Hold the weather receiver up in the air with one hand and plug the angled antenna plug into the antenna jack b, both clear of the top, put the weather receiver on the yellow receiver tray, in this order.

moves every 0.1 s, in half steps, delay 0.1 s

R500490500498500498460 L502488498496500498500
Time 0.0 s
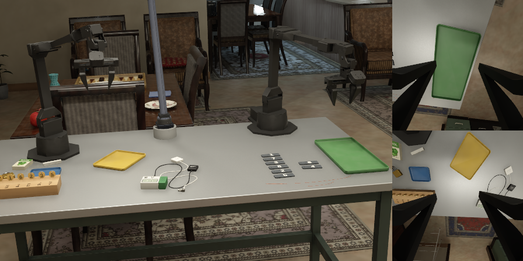C518 R409613712499600501597501523066 L634644746498600502597501523066

R513504491496494496500
R531524476496484492500
R561548455493470486500
R586570437491456479500
R602578424488448471500
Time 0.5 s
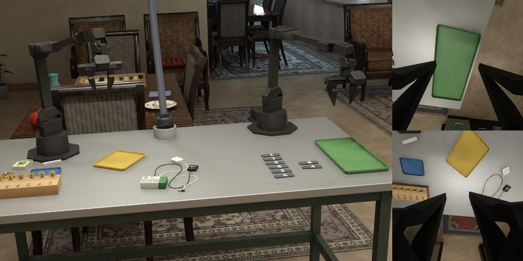C518 R414617708503600499594497533031 L634644746498600502597501523066

R611578416484444467500
R613574412482444465500
R613572412482444467500
R615572410478444469500
R619568408474446468500
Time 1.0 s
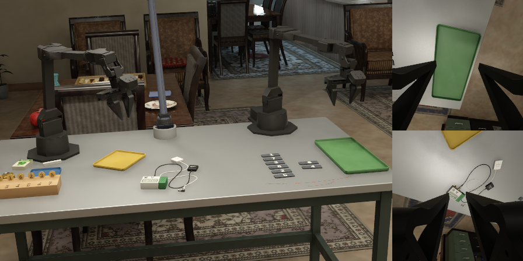C518 R436635692524597495570486570026 L634644746498600502597501523066

R621568411470448468500
R623568413466448468500
R623568415466448468500
R621568415464450468500
R617574416470456470500
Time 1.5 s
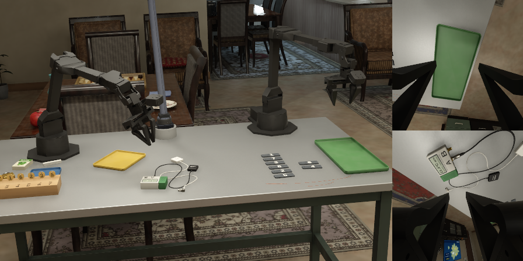C518 R459653675545589490534493594026 L634644746498600502597501523066

R609580416475466475500
R596582427483478481500
R579576444
R560558461
R545536476496500496500
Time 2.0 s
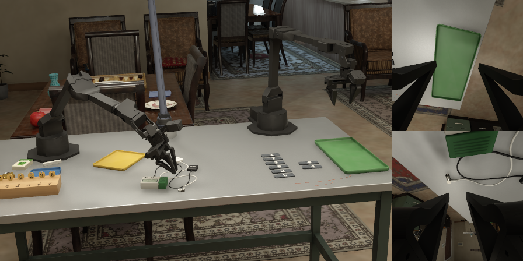C518 R477673662556582490515502599026 L634644747498600502597501523066

R533514486
hold
R512484495498498496500
hold
hold
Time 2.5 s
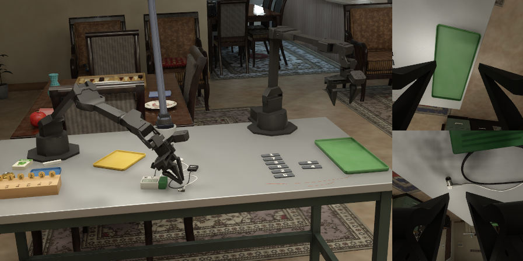C518 R481679660556582490514502599026 L634644747498600502597501523066

R506476494
hold
R506472492496500496500
hold
hold
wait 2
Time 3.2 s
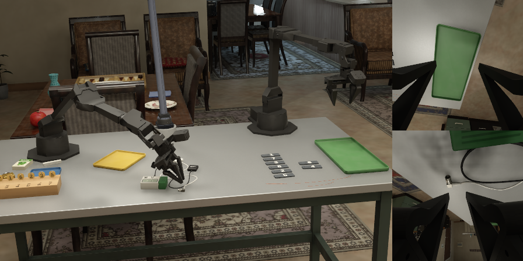C518 R481679660556582491514502599026 L634644747498600502597501523066

R497486484496500494495
R489494475495498490500
R486506469
R484512469497500490500
R491510479
R499506490
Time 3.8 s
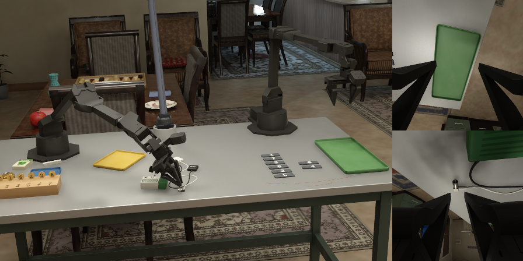C518 R479681657559580490512503599021 L634644747498600502597501523066

R504498498
hold
hold
hold
R506484498
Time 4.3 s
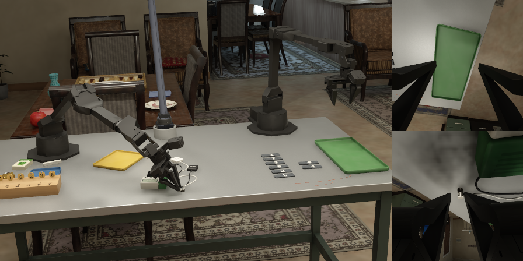C518 R478684656560579490512503599021 L634644747498600502597501523066

R506480496
hold
hold
R508476494496500496500
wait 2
R512478495
R516480497
R516484497
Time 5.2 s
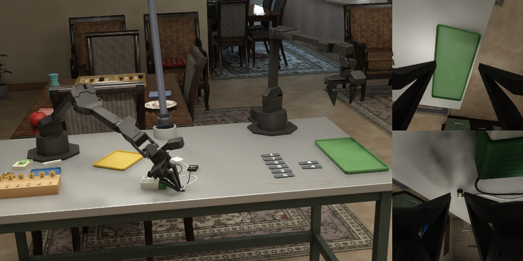C518 R478684656560580490512503599021 L634644747498600502597501523066

R514486499496500496500
hold
R510482495
hold
R508480494496500496479
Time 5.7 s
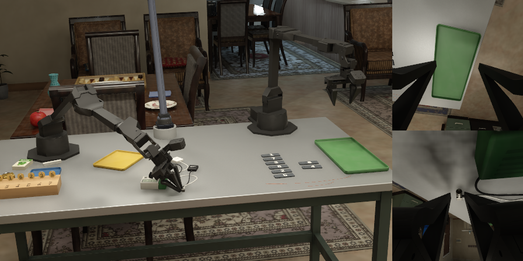C518 R479685656560580490512503599021 L634644747498600502597501523066

hold
hold
hold
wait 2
R512446497494500494500 L476490491496492500500
R518414503492498492500 L451494483496484502500
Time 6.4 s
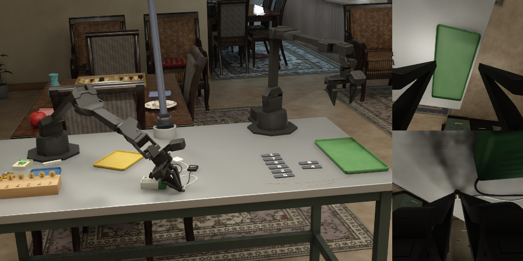C518 R480685656560579490512503599008 L634644747498600502597501523066

R525388513 L411504471498472506500
R534366528 L382508459497466510500
R548368545491496489500 L362512454499460512500
R555388559 L354518452501458514500
R560410567492494492500 L353528450503458516500
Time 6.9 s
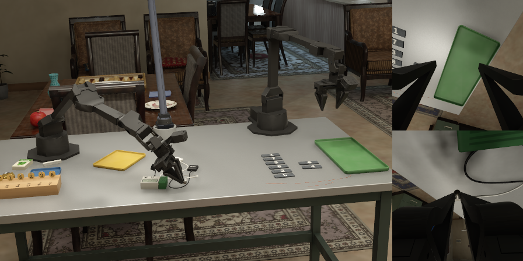C518 R482678660560580491512502599008 L618647741492600503590506543066

R560424571494494492500 L353538448505456516500
R560432571494494492500 L353542450507456516500
R560434569492494492500 L352542452507456516500
R562444570492494492500 L351532448507458516500
R566456568 L349524444505458516500
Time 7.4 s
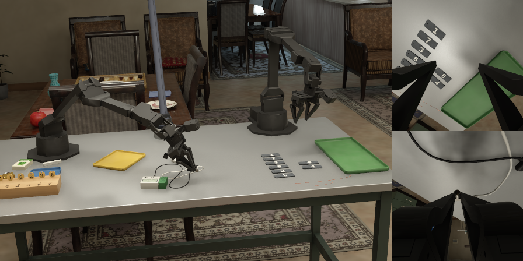C518 R492675675559580494509501600008 L588655732480598504570511570066

R566470568495494490500 L349524444507458516500
R564486566 L351522442509458517500
R559504563496494494500 L353522442511458517500
R555510561 L353522444511458517500
R549514555496496494500 L351522446511458517500
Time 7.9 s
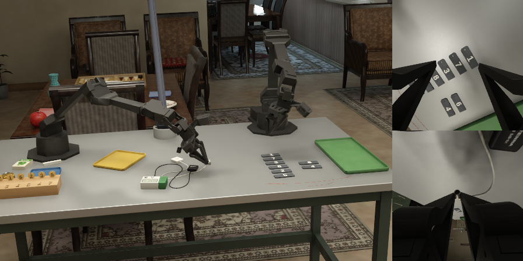C518 R503675689561579495505502600008 L559662723468595505543509590066

R543518546 L351520446511458517500
R534514532498498494500 L359518446509460517500
R523510517 L371514449507464514500
R512508507498500496500 L396508456505472512500
R504510502498500496500 L424502464503480510500
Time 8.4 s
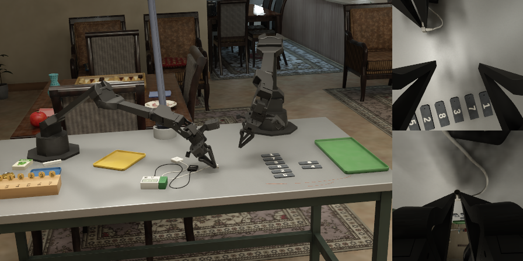C518 R510683698561579497502502600008 L531669714458591504514502599066

R502510502500498498500 L453496473500488508500
hold
hold
hold
R502490500498500498513 L491488487496498502460
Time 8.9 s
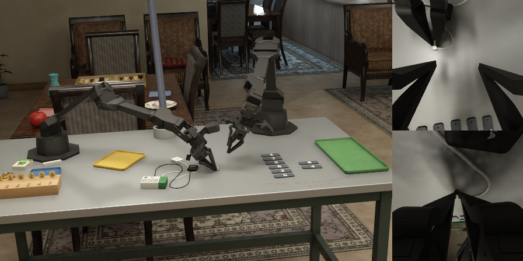C518 R510685698562579497502502600008 L521671711455589504506499600066

R502486496 L489492485
L483494481
R506478504498498498540 L479494477
R508436504496498496540 L475494475
R510392505496498494536 L475494475
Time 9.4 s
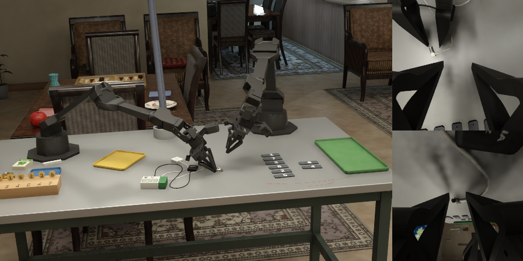C518 R510685697562578496504503600030 L520672710455589504505498600039

R488366493496498502500 L473494474494500504500
R460350472493500512500 L473494474
R419364441493504526500 L471494472
R388394418494506538500 L472494470
R367418406494506544500 L472494470
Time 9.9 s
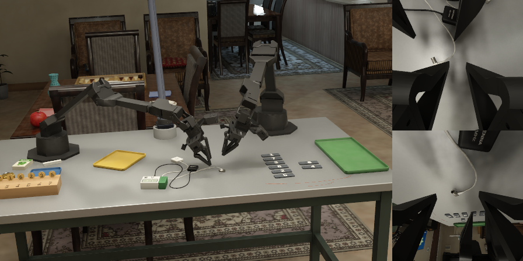C518 R504675696552585497502502600066 L516674706454589503505499600026

R357432410493506548500 L474494470
R352450416495504552500 L475496473496500504500
R358464424497504552500 L477498475
R378482431500502544500 L479498479
R399510440500502534500 L479494481
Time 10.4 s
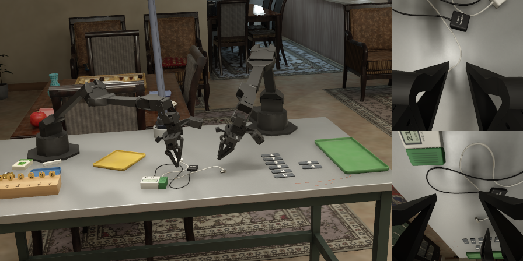C518 R475671680517598496504504600066 L512676702454589502505500600026

R433516450499502518500 L483492485
R464506460 L485490487
R483500473
hold
hold
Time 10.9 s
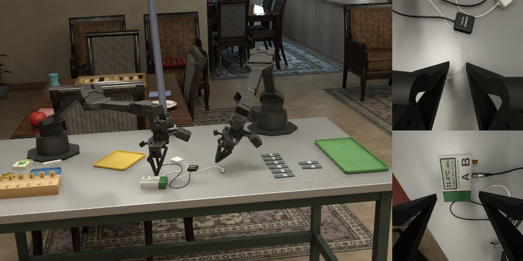C518 R460675670501600497505503600066 L510678700453588502505500600026

hold
R506478494
R506476494
R506476494496500496500
hold
R504480496
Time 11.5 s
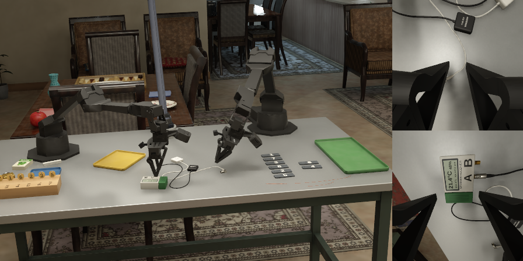C518 R460675670501600497505503600066 L510678700453588502505500600026

R504482496496500496500
hold
hold
L501474488494486504500
L507468484494472504500
L513464479494452504500
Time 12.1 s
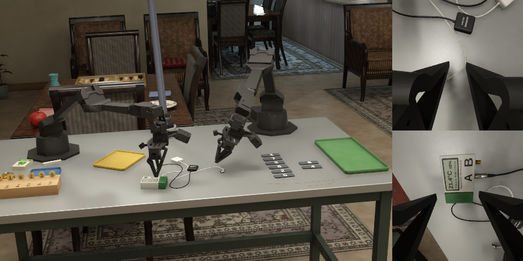C518 R460676670501600497505503600066 L510678700453588502504500600026

L514454471492440504500
L514454467490438503500
L514460467490446503500
L514462471490458501500
L514464473490470501500
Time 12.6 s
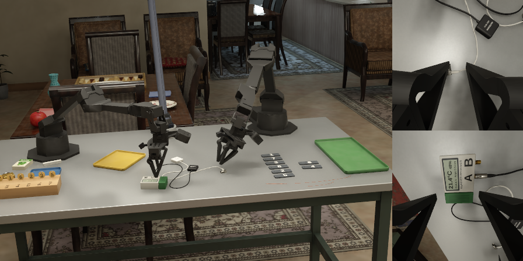C518 R460676670501600497505503600066 L513678696456589486466499594026

L509464478490482501500
L505462484
L503462488490496503500
hold
hold
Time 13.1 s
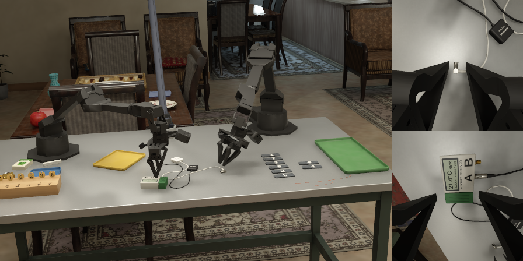C518 R460676670501600497505503600066 L515679693459589479454500589026

hold
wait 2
R504488496498502496500 L498484492494500504495
R504502498502504496500 L500506492496500504500
R502516498 L500520492498498504500
R500530496504504496500 L502530492
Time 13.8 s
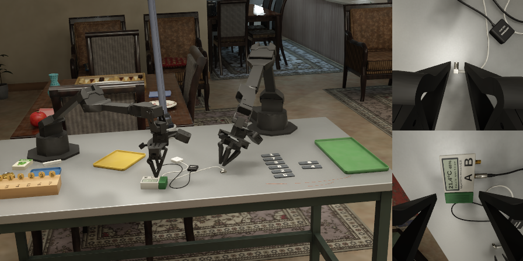C518 R461676670501600497505503600066 L515679693458588478454500589021

R500530494 L502526494500498504500
R500528494 L500516494
R502520494
R504512496
hold
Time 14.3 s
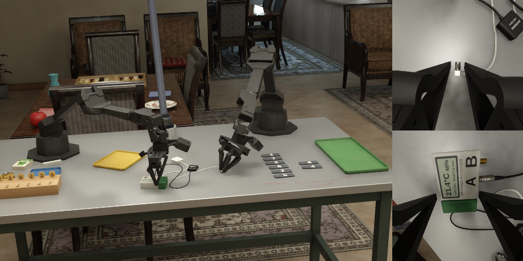C518 R460683670502600500507500600066 L515685693457588479454499589021

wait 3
R502488498
R504484496498502496500
hold
hold
R502482496498500496460 L502498496
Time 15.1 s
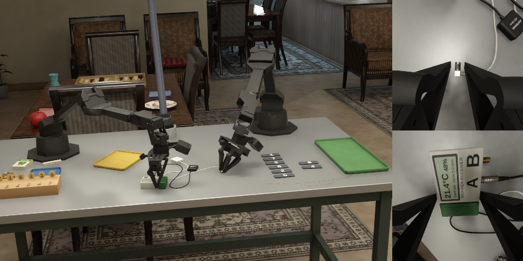C518 R461685670502600500507500600066 L515685693457588479454499589021

R502482496498500496460 L502502496
R502482496498500496460 L502504494
R504480494496500496460 L502504494
R504478494496500496490 L502504494
R504478494496500496490
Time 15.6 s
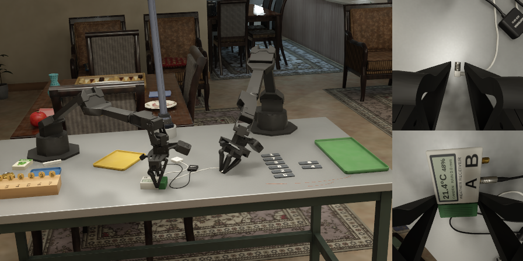C518 R460686670502600500507500600054 L515686693457588479454499589020

R504478494496500496490 L502504496498498500480
hold
hold
hold
hold
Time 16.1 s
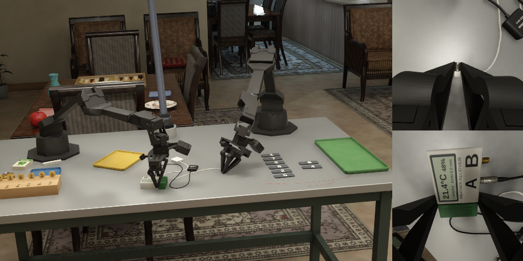C518 R460686670502600500507500600054 L516686692457587477453500588008

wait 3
R502444502496506496500 L488456501496500502500
R499412512496514496500 L480410501490502503500
R494392532500536496500 L463368510488504503500
R495382550502556494500 L447340519482508503500
R492398566504572494500 L422360538478512499500
R488420573506580496500 L399396556476516497500
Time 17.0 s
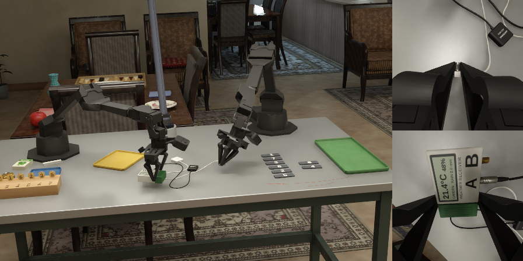C518 R459679673500600502525498597054 L513676694457587476453501588008

R484436575508582498500 L382424570474520495500
R482440575508582500500 L376438573472522494500
R480442577508582500500 L374430569470522496500
R482442579508582502500 L372424563470522498500
R484446571506572502500 L370440561472522496500
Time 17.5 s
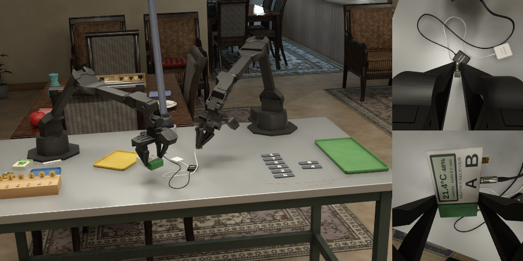C518 R454673689498599511575494565054 L491666707458586471465514593008

R489450561506560502500 L371462553474520497500
R493454546502544500500 L382486531480514497500
R496458532500532498500 L399514508
R501460518498520494500 L426518492494504500500
L449508485
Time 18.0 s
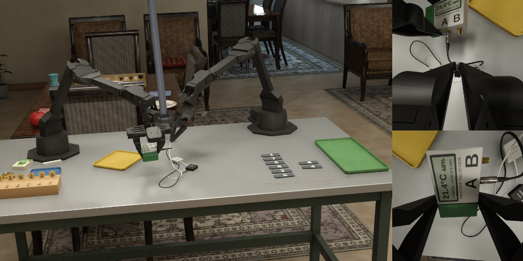C518 R451671700497598517596498528054 L468665718458584466477526594008

hold
L480486491
hold
hold
R506464498
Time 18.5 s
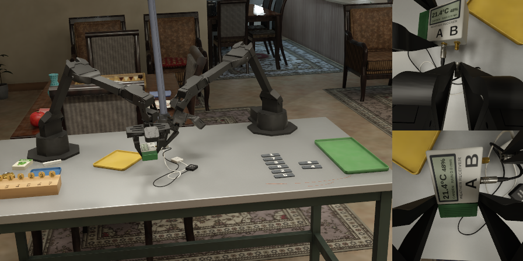C518 R450671702498598518597498524054 L462668717459585466477526594008

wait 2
L486480495498502502500
L480478493498504502500
L476478493498506502500
L474476493
L476476493
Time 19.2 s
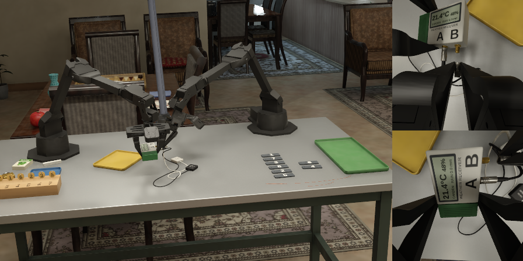C518 R450671702498598518597498524054 L461668716459585467479526594008

L480476495496504504500
hold
hold
hold
hold
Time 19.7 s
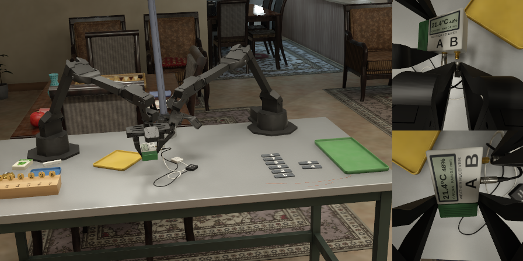C518 R450671702498598518597498524054 L459668716458585468481527594008

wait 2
L488480497
L488480497498502504500
hold
L488478495
hold
L490478495
hold
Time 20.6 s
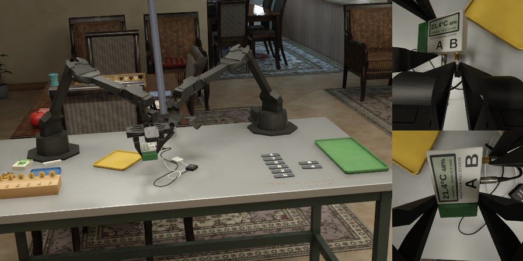C518 R450671702498598518597498524054 L458668716458585468481526595008

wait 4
L490480495
L488480495
L488478495498500502500
L488476495
L486476495
L484476497
R510464503 L480476499496502506500
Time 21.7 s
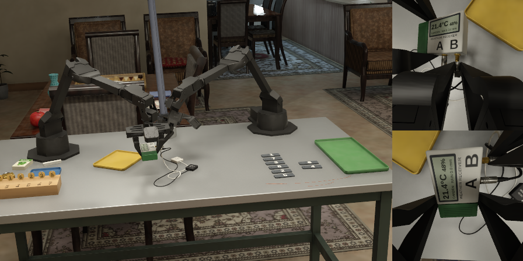C518 R450671701498598518597498524054 L458668715459586468481526595008

R514464505 L476474503
R517462511 L469472508496504506500
R523462515497500490500 L463470512496506508500
R525462517 L463470514
L465470516
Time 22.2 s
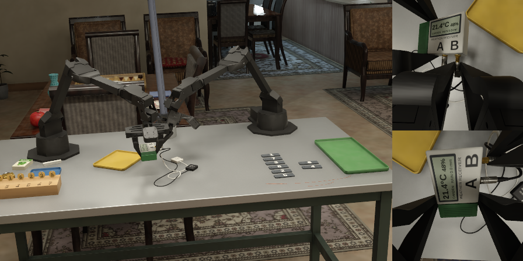C518 R450671701498598518597498523054 L457668714459586468480526595008

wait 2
R519462515496498492500 L486468507494506506500
R514464509 L504464500492504506500
R512464509 L514462499
L522460501490504505500
L520452497490502507500
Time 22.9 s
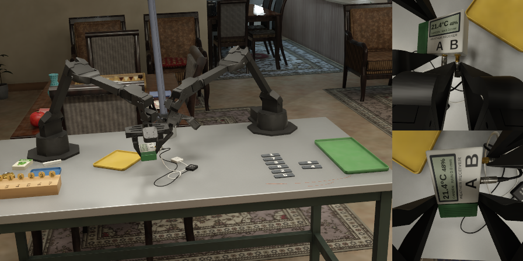C518 R450671701498598518597498523054 L458668715459585468482527595008

L516446493
hold
hold
hold
hold
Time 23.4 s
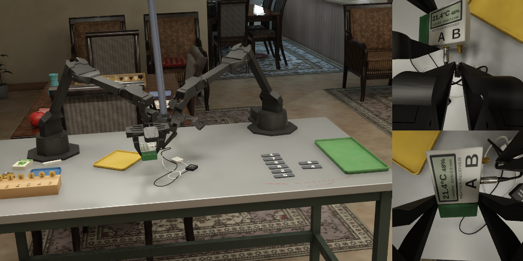C518 R450671701498598518597498524054 L461668715459585467483528594008

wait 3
L490460497
L484466499496500506500
L480466501
L478464503
L478466501
hold
hold
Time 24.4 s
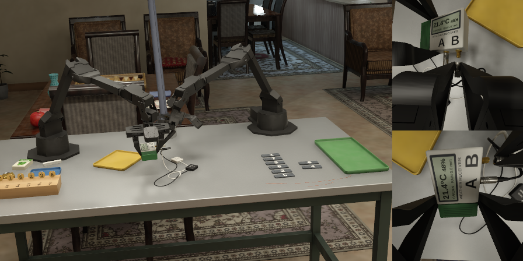C518 R450671701498598518597498524054 L459667715458584467482528594008

L490478495
hold
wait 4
L490482495
L486484495
L484484495
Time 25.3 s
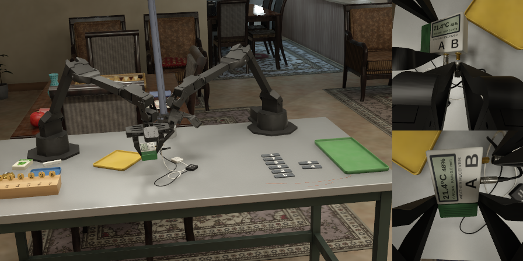C518 R450670701498598518597498524054 L459666715458584467482528594008

L484482495498500504500
L486480495
L486480495
R508466500 L484478497
R512464505 L480478501
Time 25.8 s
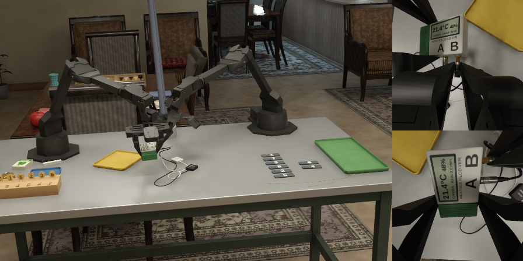C518 R450670701498598518597498524054 L457667715458585467482528594008

R517464511 L474478507496502506500
R521462515497502490500 L469476512496504506500
R523462517 L469476514
hold
hold
R531462522 L457470522496508508500
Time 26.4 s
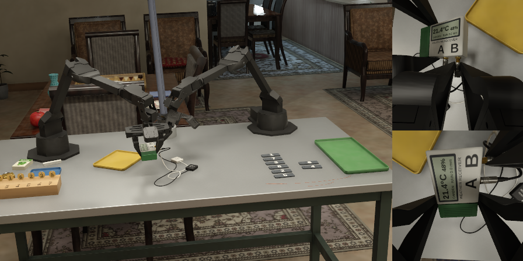C518 R450670701498598518597498524054 L457667715458585467482528594008

R536462528497504488500 L444464531495508510500
R548460539 L434458542495512512500
R557458549499506486500 L423454554493514514500
R565458558499506484500 L416450563493516516500
R569458564 L410450569
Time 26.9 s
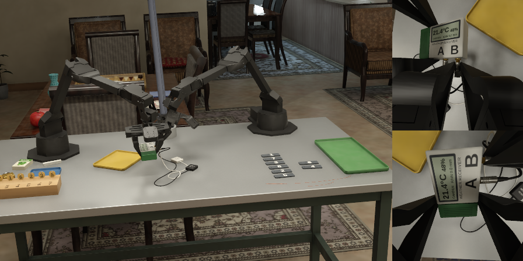C518 R450670701498598518597498524054 L456666714458584466481528594008

R568458566 L410450571493516516500
hold
L414452569493518516500
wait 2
R546464541499504488500 L444460543493512512500
R527466520497502490500 L471468520496506508500
R514470505496502494500 L490474505496502504500
R500472494496500496500 L506480494498500502500
R498472492 L509482490
hold
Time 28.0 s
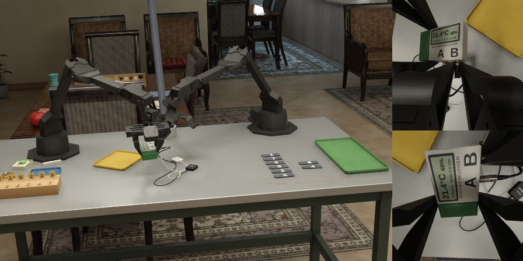C518 R450670701499598517597497523054 L455666714458584466480528594008

R502472496 L504480496
R506472498496500494500 L498478500496500504500
hold
hold
hold
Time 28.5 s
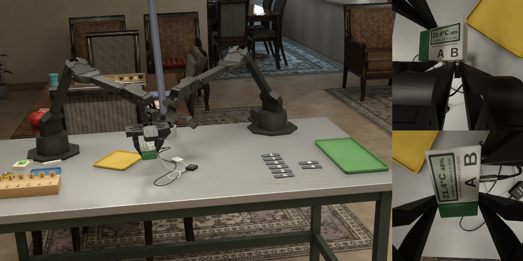C518 R450670701498598517597498523054 L455666714457584466480528594008

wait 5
L496474502498500504510
L496474502498500504509
hold
hold
hold
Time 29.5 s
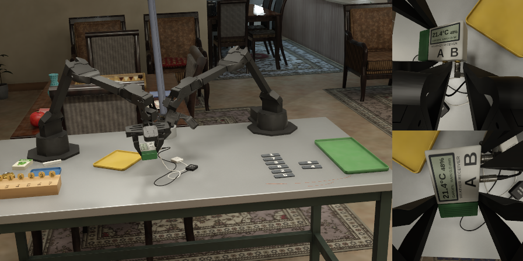C518 R450670701498598517597498523054 L455666714457584466480528594017

hold
L494472500
L492458502496500506500
L488446503
L492440508
L497440514496502504500
L507442512494500500500
L519444511494498496500
L529450512493494490500
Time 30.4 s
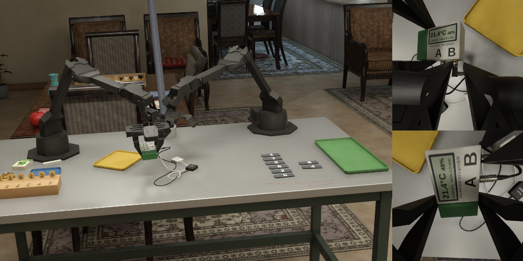C518 R450670701498598517597498523054 L456665716459585467481527594017

L537454510493492486500
L536456508493494486500
L528456506493496490500
L516456503492498496500
hold
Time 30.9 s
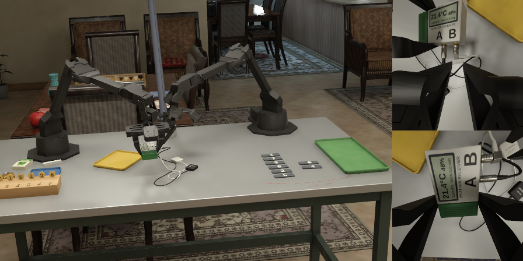C518 R450670701498598517597498523054 L462665718471589465480530593017

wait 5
R506472496 L496458498
L496460498
L502460498
R504470496496502494500 L512456501494500508500
R496468502494508494500 L520442505491502514500
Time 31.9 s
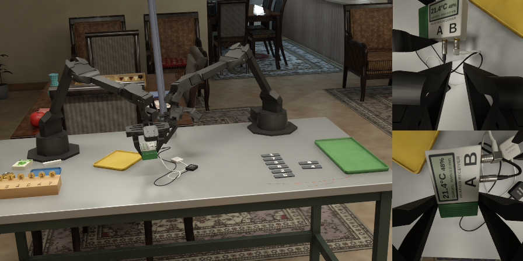C518 R450670701498598517597498523054 L464665718473589464480531593017

R486468507492518494500 L526420505487502519500
R471468518490528493500 L532400510485502525500
R462466526488536493500 L535390512482500529500
R456470532488540493500 L533396514484500527500
R454476533488542493500 L528410510487500523500
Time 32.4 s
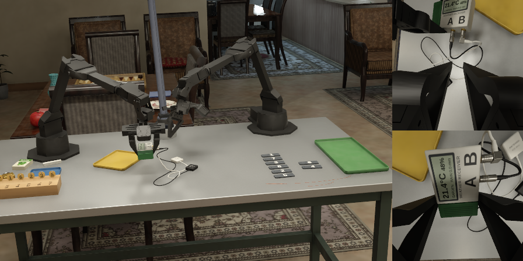C518 R446670703500599516600499509054 L469659720466586461479533592017

R452480535490542495500 L518432507
R450482535490544495500
R450482535490544495500
R450482533488544495500
R450486533490542495500
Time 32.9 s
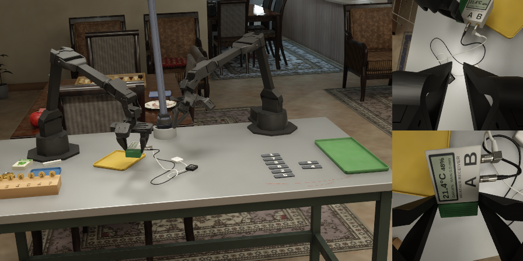C518 R435671711502599511597500477054 L472652722460582458476535591017

R452490533490542495500
R450492533490542495500
R450492535490544495500
R450492535490544495500
R452492535490542495500
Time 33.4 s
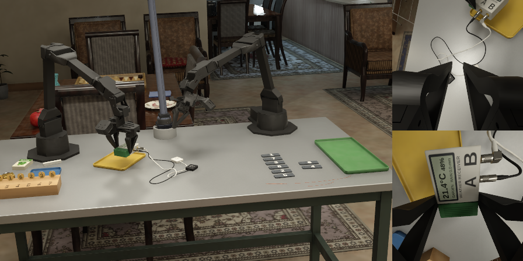C518 R424673718504600505585500448054 L472652722460582458476535591017

R452494535490542497500
R452498533492540498500
R458518530494534500500
R465538522496526502500
R477544513498516502500
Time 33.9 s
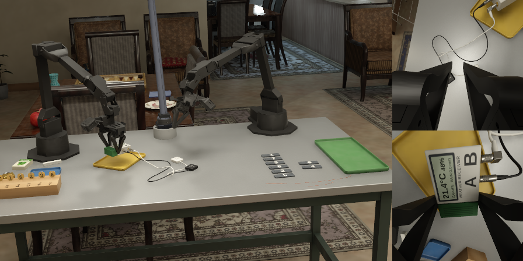C518 R414675725503600500565498424054 L472652722460582458476535591017

R490540505
R496538502
R500532500
R500522500
hold
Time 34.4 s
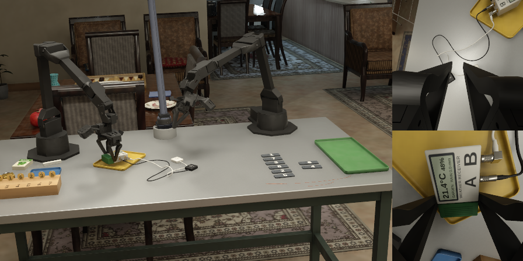C518 R411684727501600500560499420054 L472652722460582458476535591017

hold
hold
R502494500498500498512
R502484498498502496500
R504482498
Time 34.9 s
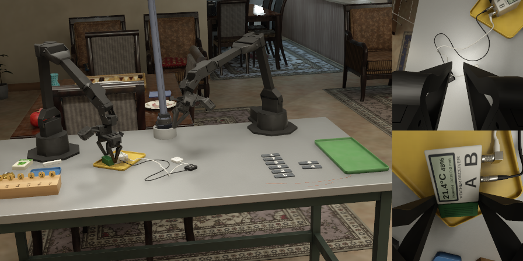C518 R411685727502600499560499420060 L472652722460582458476535591017

R504478498
R510460495496500494500
R517436491495500490500
R519410489
R515396491
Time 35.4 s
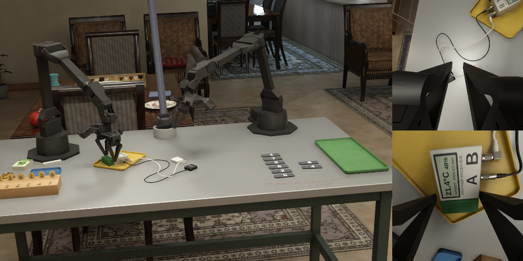C518 R411682727502600499559498420066 L472652722460581458476535591017

R508398492
R506408494
R504426494
R506442496
R506458496
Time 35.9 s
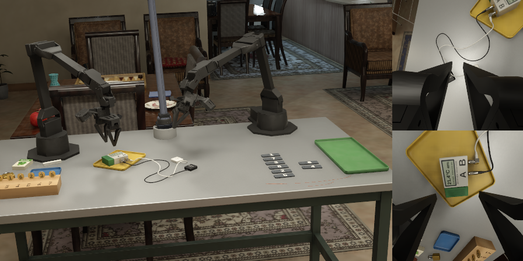C518 R411666727504600498559497420066 L472652722460581458476535591017

hold
hold
hold
L498476492492516496540
L499490488491532483540
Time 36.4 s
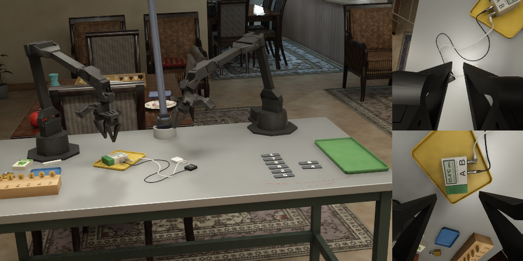C518 R411663727504600499559497420066 L472652722460581458476535591017

L503502478486556469540
L508514472484572459539
L512514469481584453500
L514512469481588451500
L512510471482590455500
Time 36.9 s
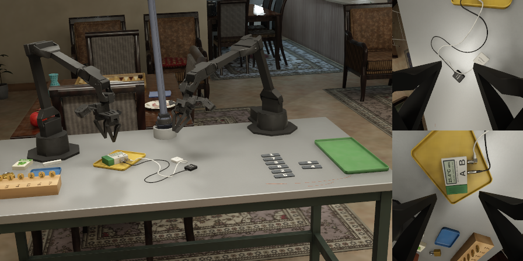C518 R411663727504600499559497420066 L474655719464587466523543587054

L510510472486592459500
L510508472488594461500
L512508471490596463500
L514508471492596463500
L516508471492598465500
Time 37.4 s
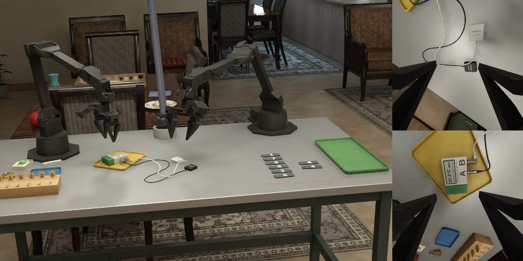C518 R411663727504600499559497420066 L477661715475594479584532544066

L516510471496600470500
L514510471499602474500
L516510469503600476500
L516510469503598478500
L514510471503588482500
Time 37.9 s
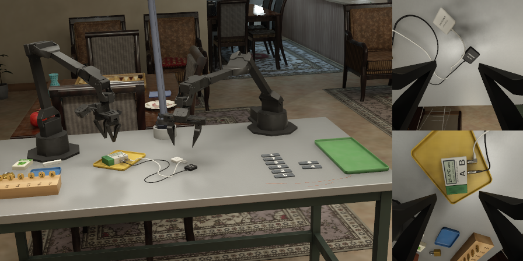C518 R411663727504600498559497420066 L480667710487599492596510473066

L511510475503574484500
L511516477501550490500
L511522481500528494500
L507514482
hold
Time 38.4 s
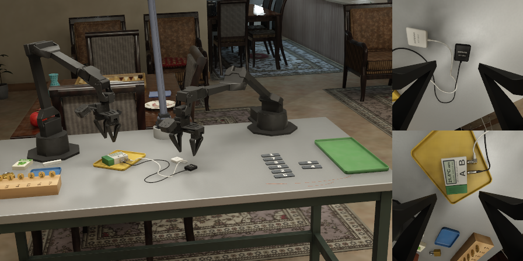C518 R411663727504600498559497420066 L483673706496600500572503431066

L501488488496502502500
hold
hold
R506484496496500496500 L498482494
R506486496
hold
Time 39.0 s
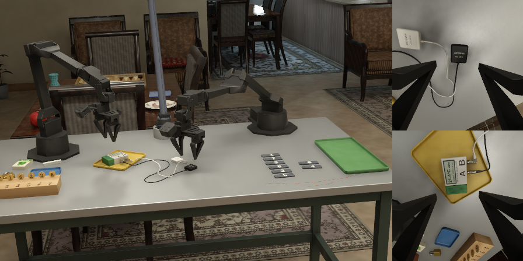C518 R411663727504600498559496420066 L484675705497600501571502429066

hold
L496478494494500506500
L494478492492500508500
L494488492
L495490490490498507500
L495490490
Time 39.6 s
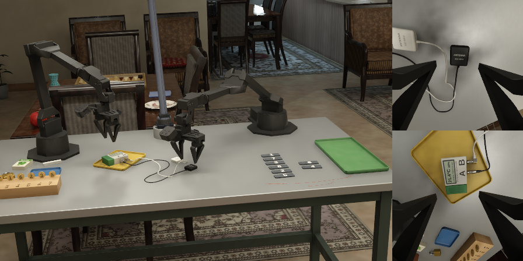C518 R411663727504600498559496420066 L483680705497600501571502429066

L495492490
L496500492494498506500
L498508496496498504460
L498504496498498502460
L498496496498498502460
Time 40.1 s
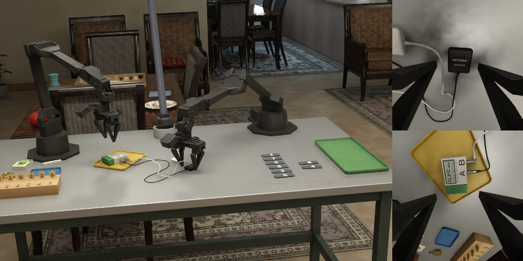C518 R411663727504600498559496420066 L484686705497600500571502430060

hold
hold
hold
hold
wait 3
L498488494498484502500
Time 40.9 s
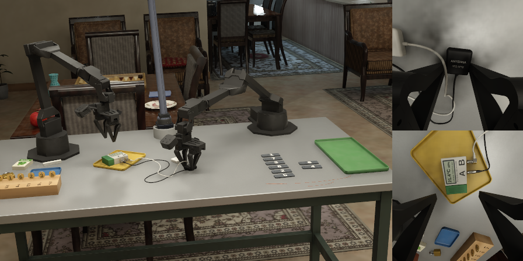C518 R411663727504600498559496420066 L483687705497600500571502430033

L500488494498470502500
L500488494500456502500
L500488494500452502500
L500488496500450502500
L500488496498450502500
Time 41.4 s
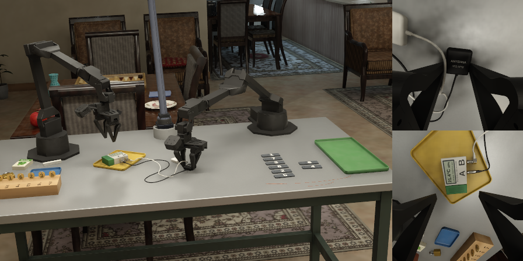C518 R411663727504600498559496420066 L484687705497600500586503449033

L500488496498452502500
L500488496498456502500
L500488494498470502500
hold
hold
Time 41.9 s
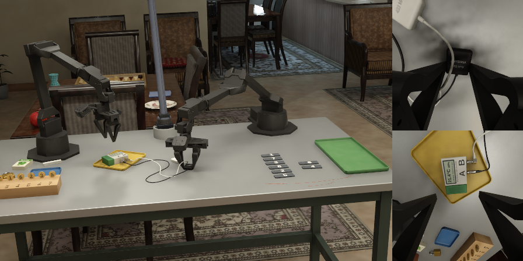C518 R411663727504600498559496420066 L483687705497600500597503475033

L498486494496498504533
L496482496496502504500
hold
L490476499
R504488496 L484442501494500506500
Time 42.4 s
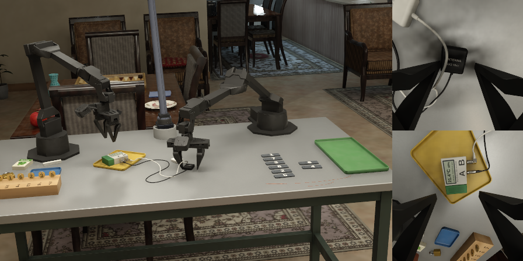C518 R411663727504600498559496420066 L485687705497600500597503474058

L480402505492500508500
L485366515
L497340522492502508500
L511340523
L521362525
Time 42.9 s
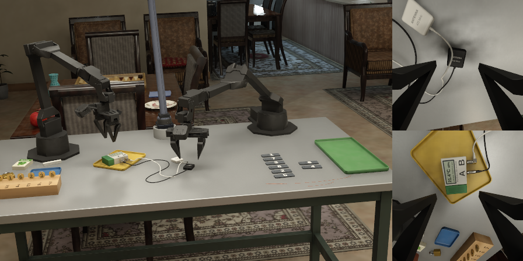C518 R411663727504600498559496420066 L485675707497600500597503474066

L523392525
L517412519
L511432511
hold
hold
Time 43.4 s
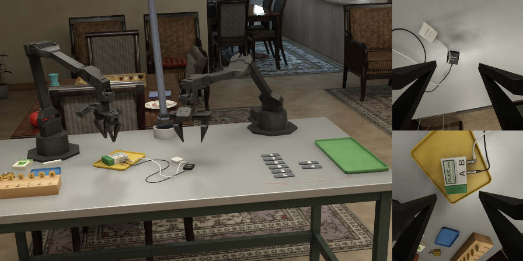C518 R411663727504600498559496420066 L488663712497600500597503474066

hold
L502456500
hold
hold
hold
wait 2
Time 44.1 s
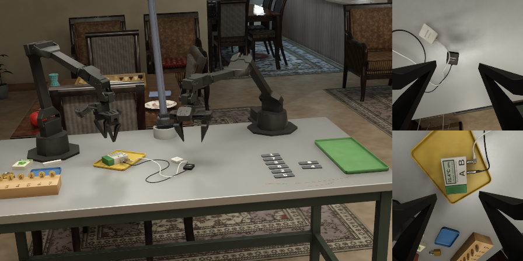C518 R411663727504600498559496420066 L488663712497600500597503474066

hold
hold
hold
hold
hold
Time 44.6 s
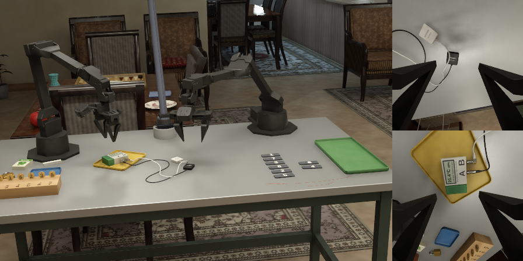C518 R411663727504600498559496420066 L488663712497600500597503474066

done
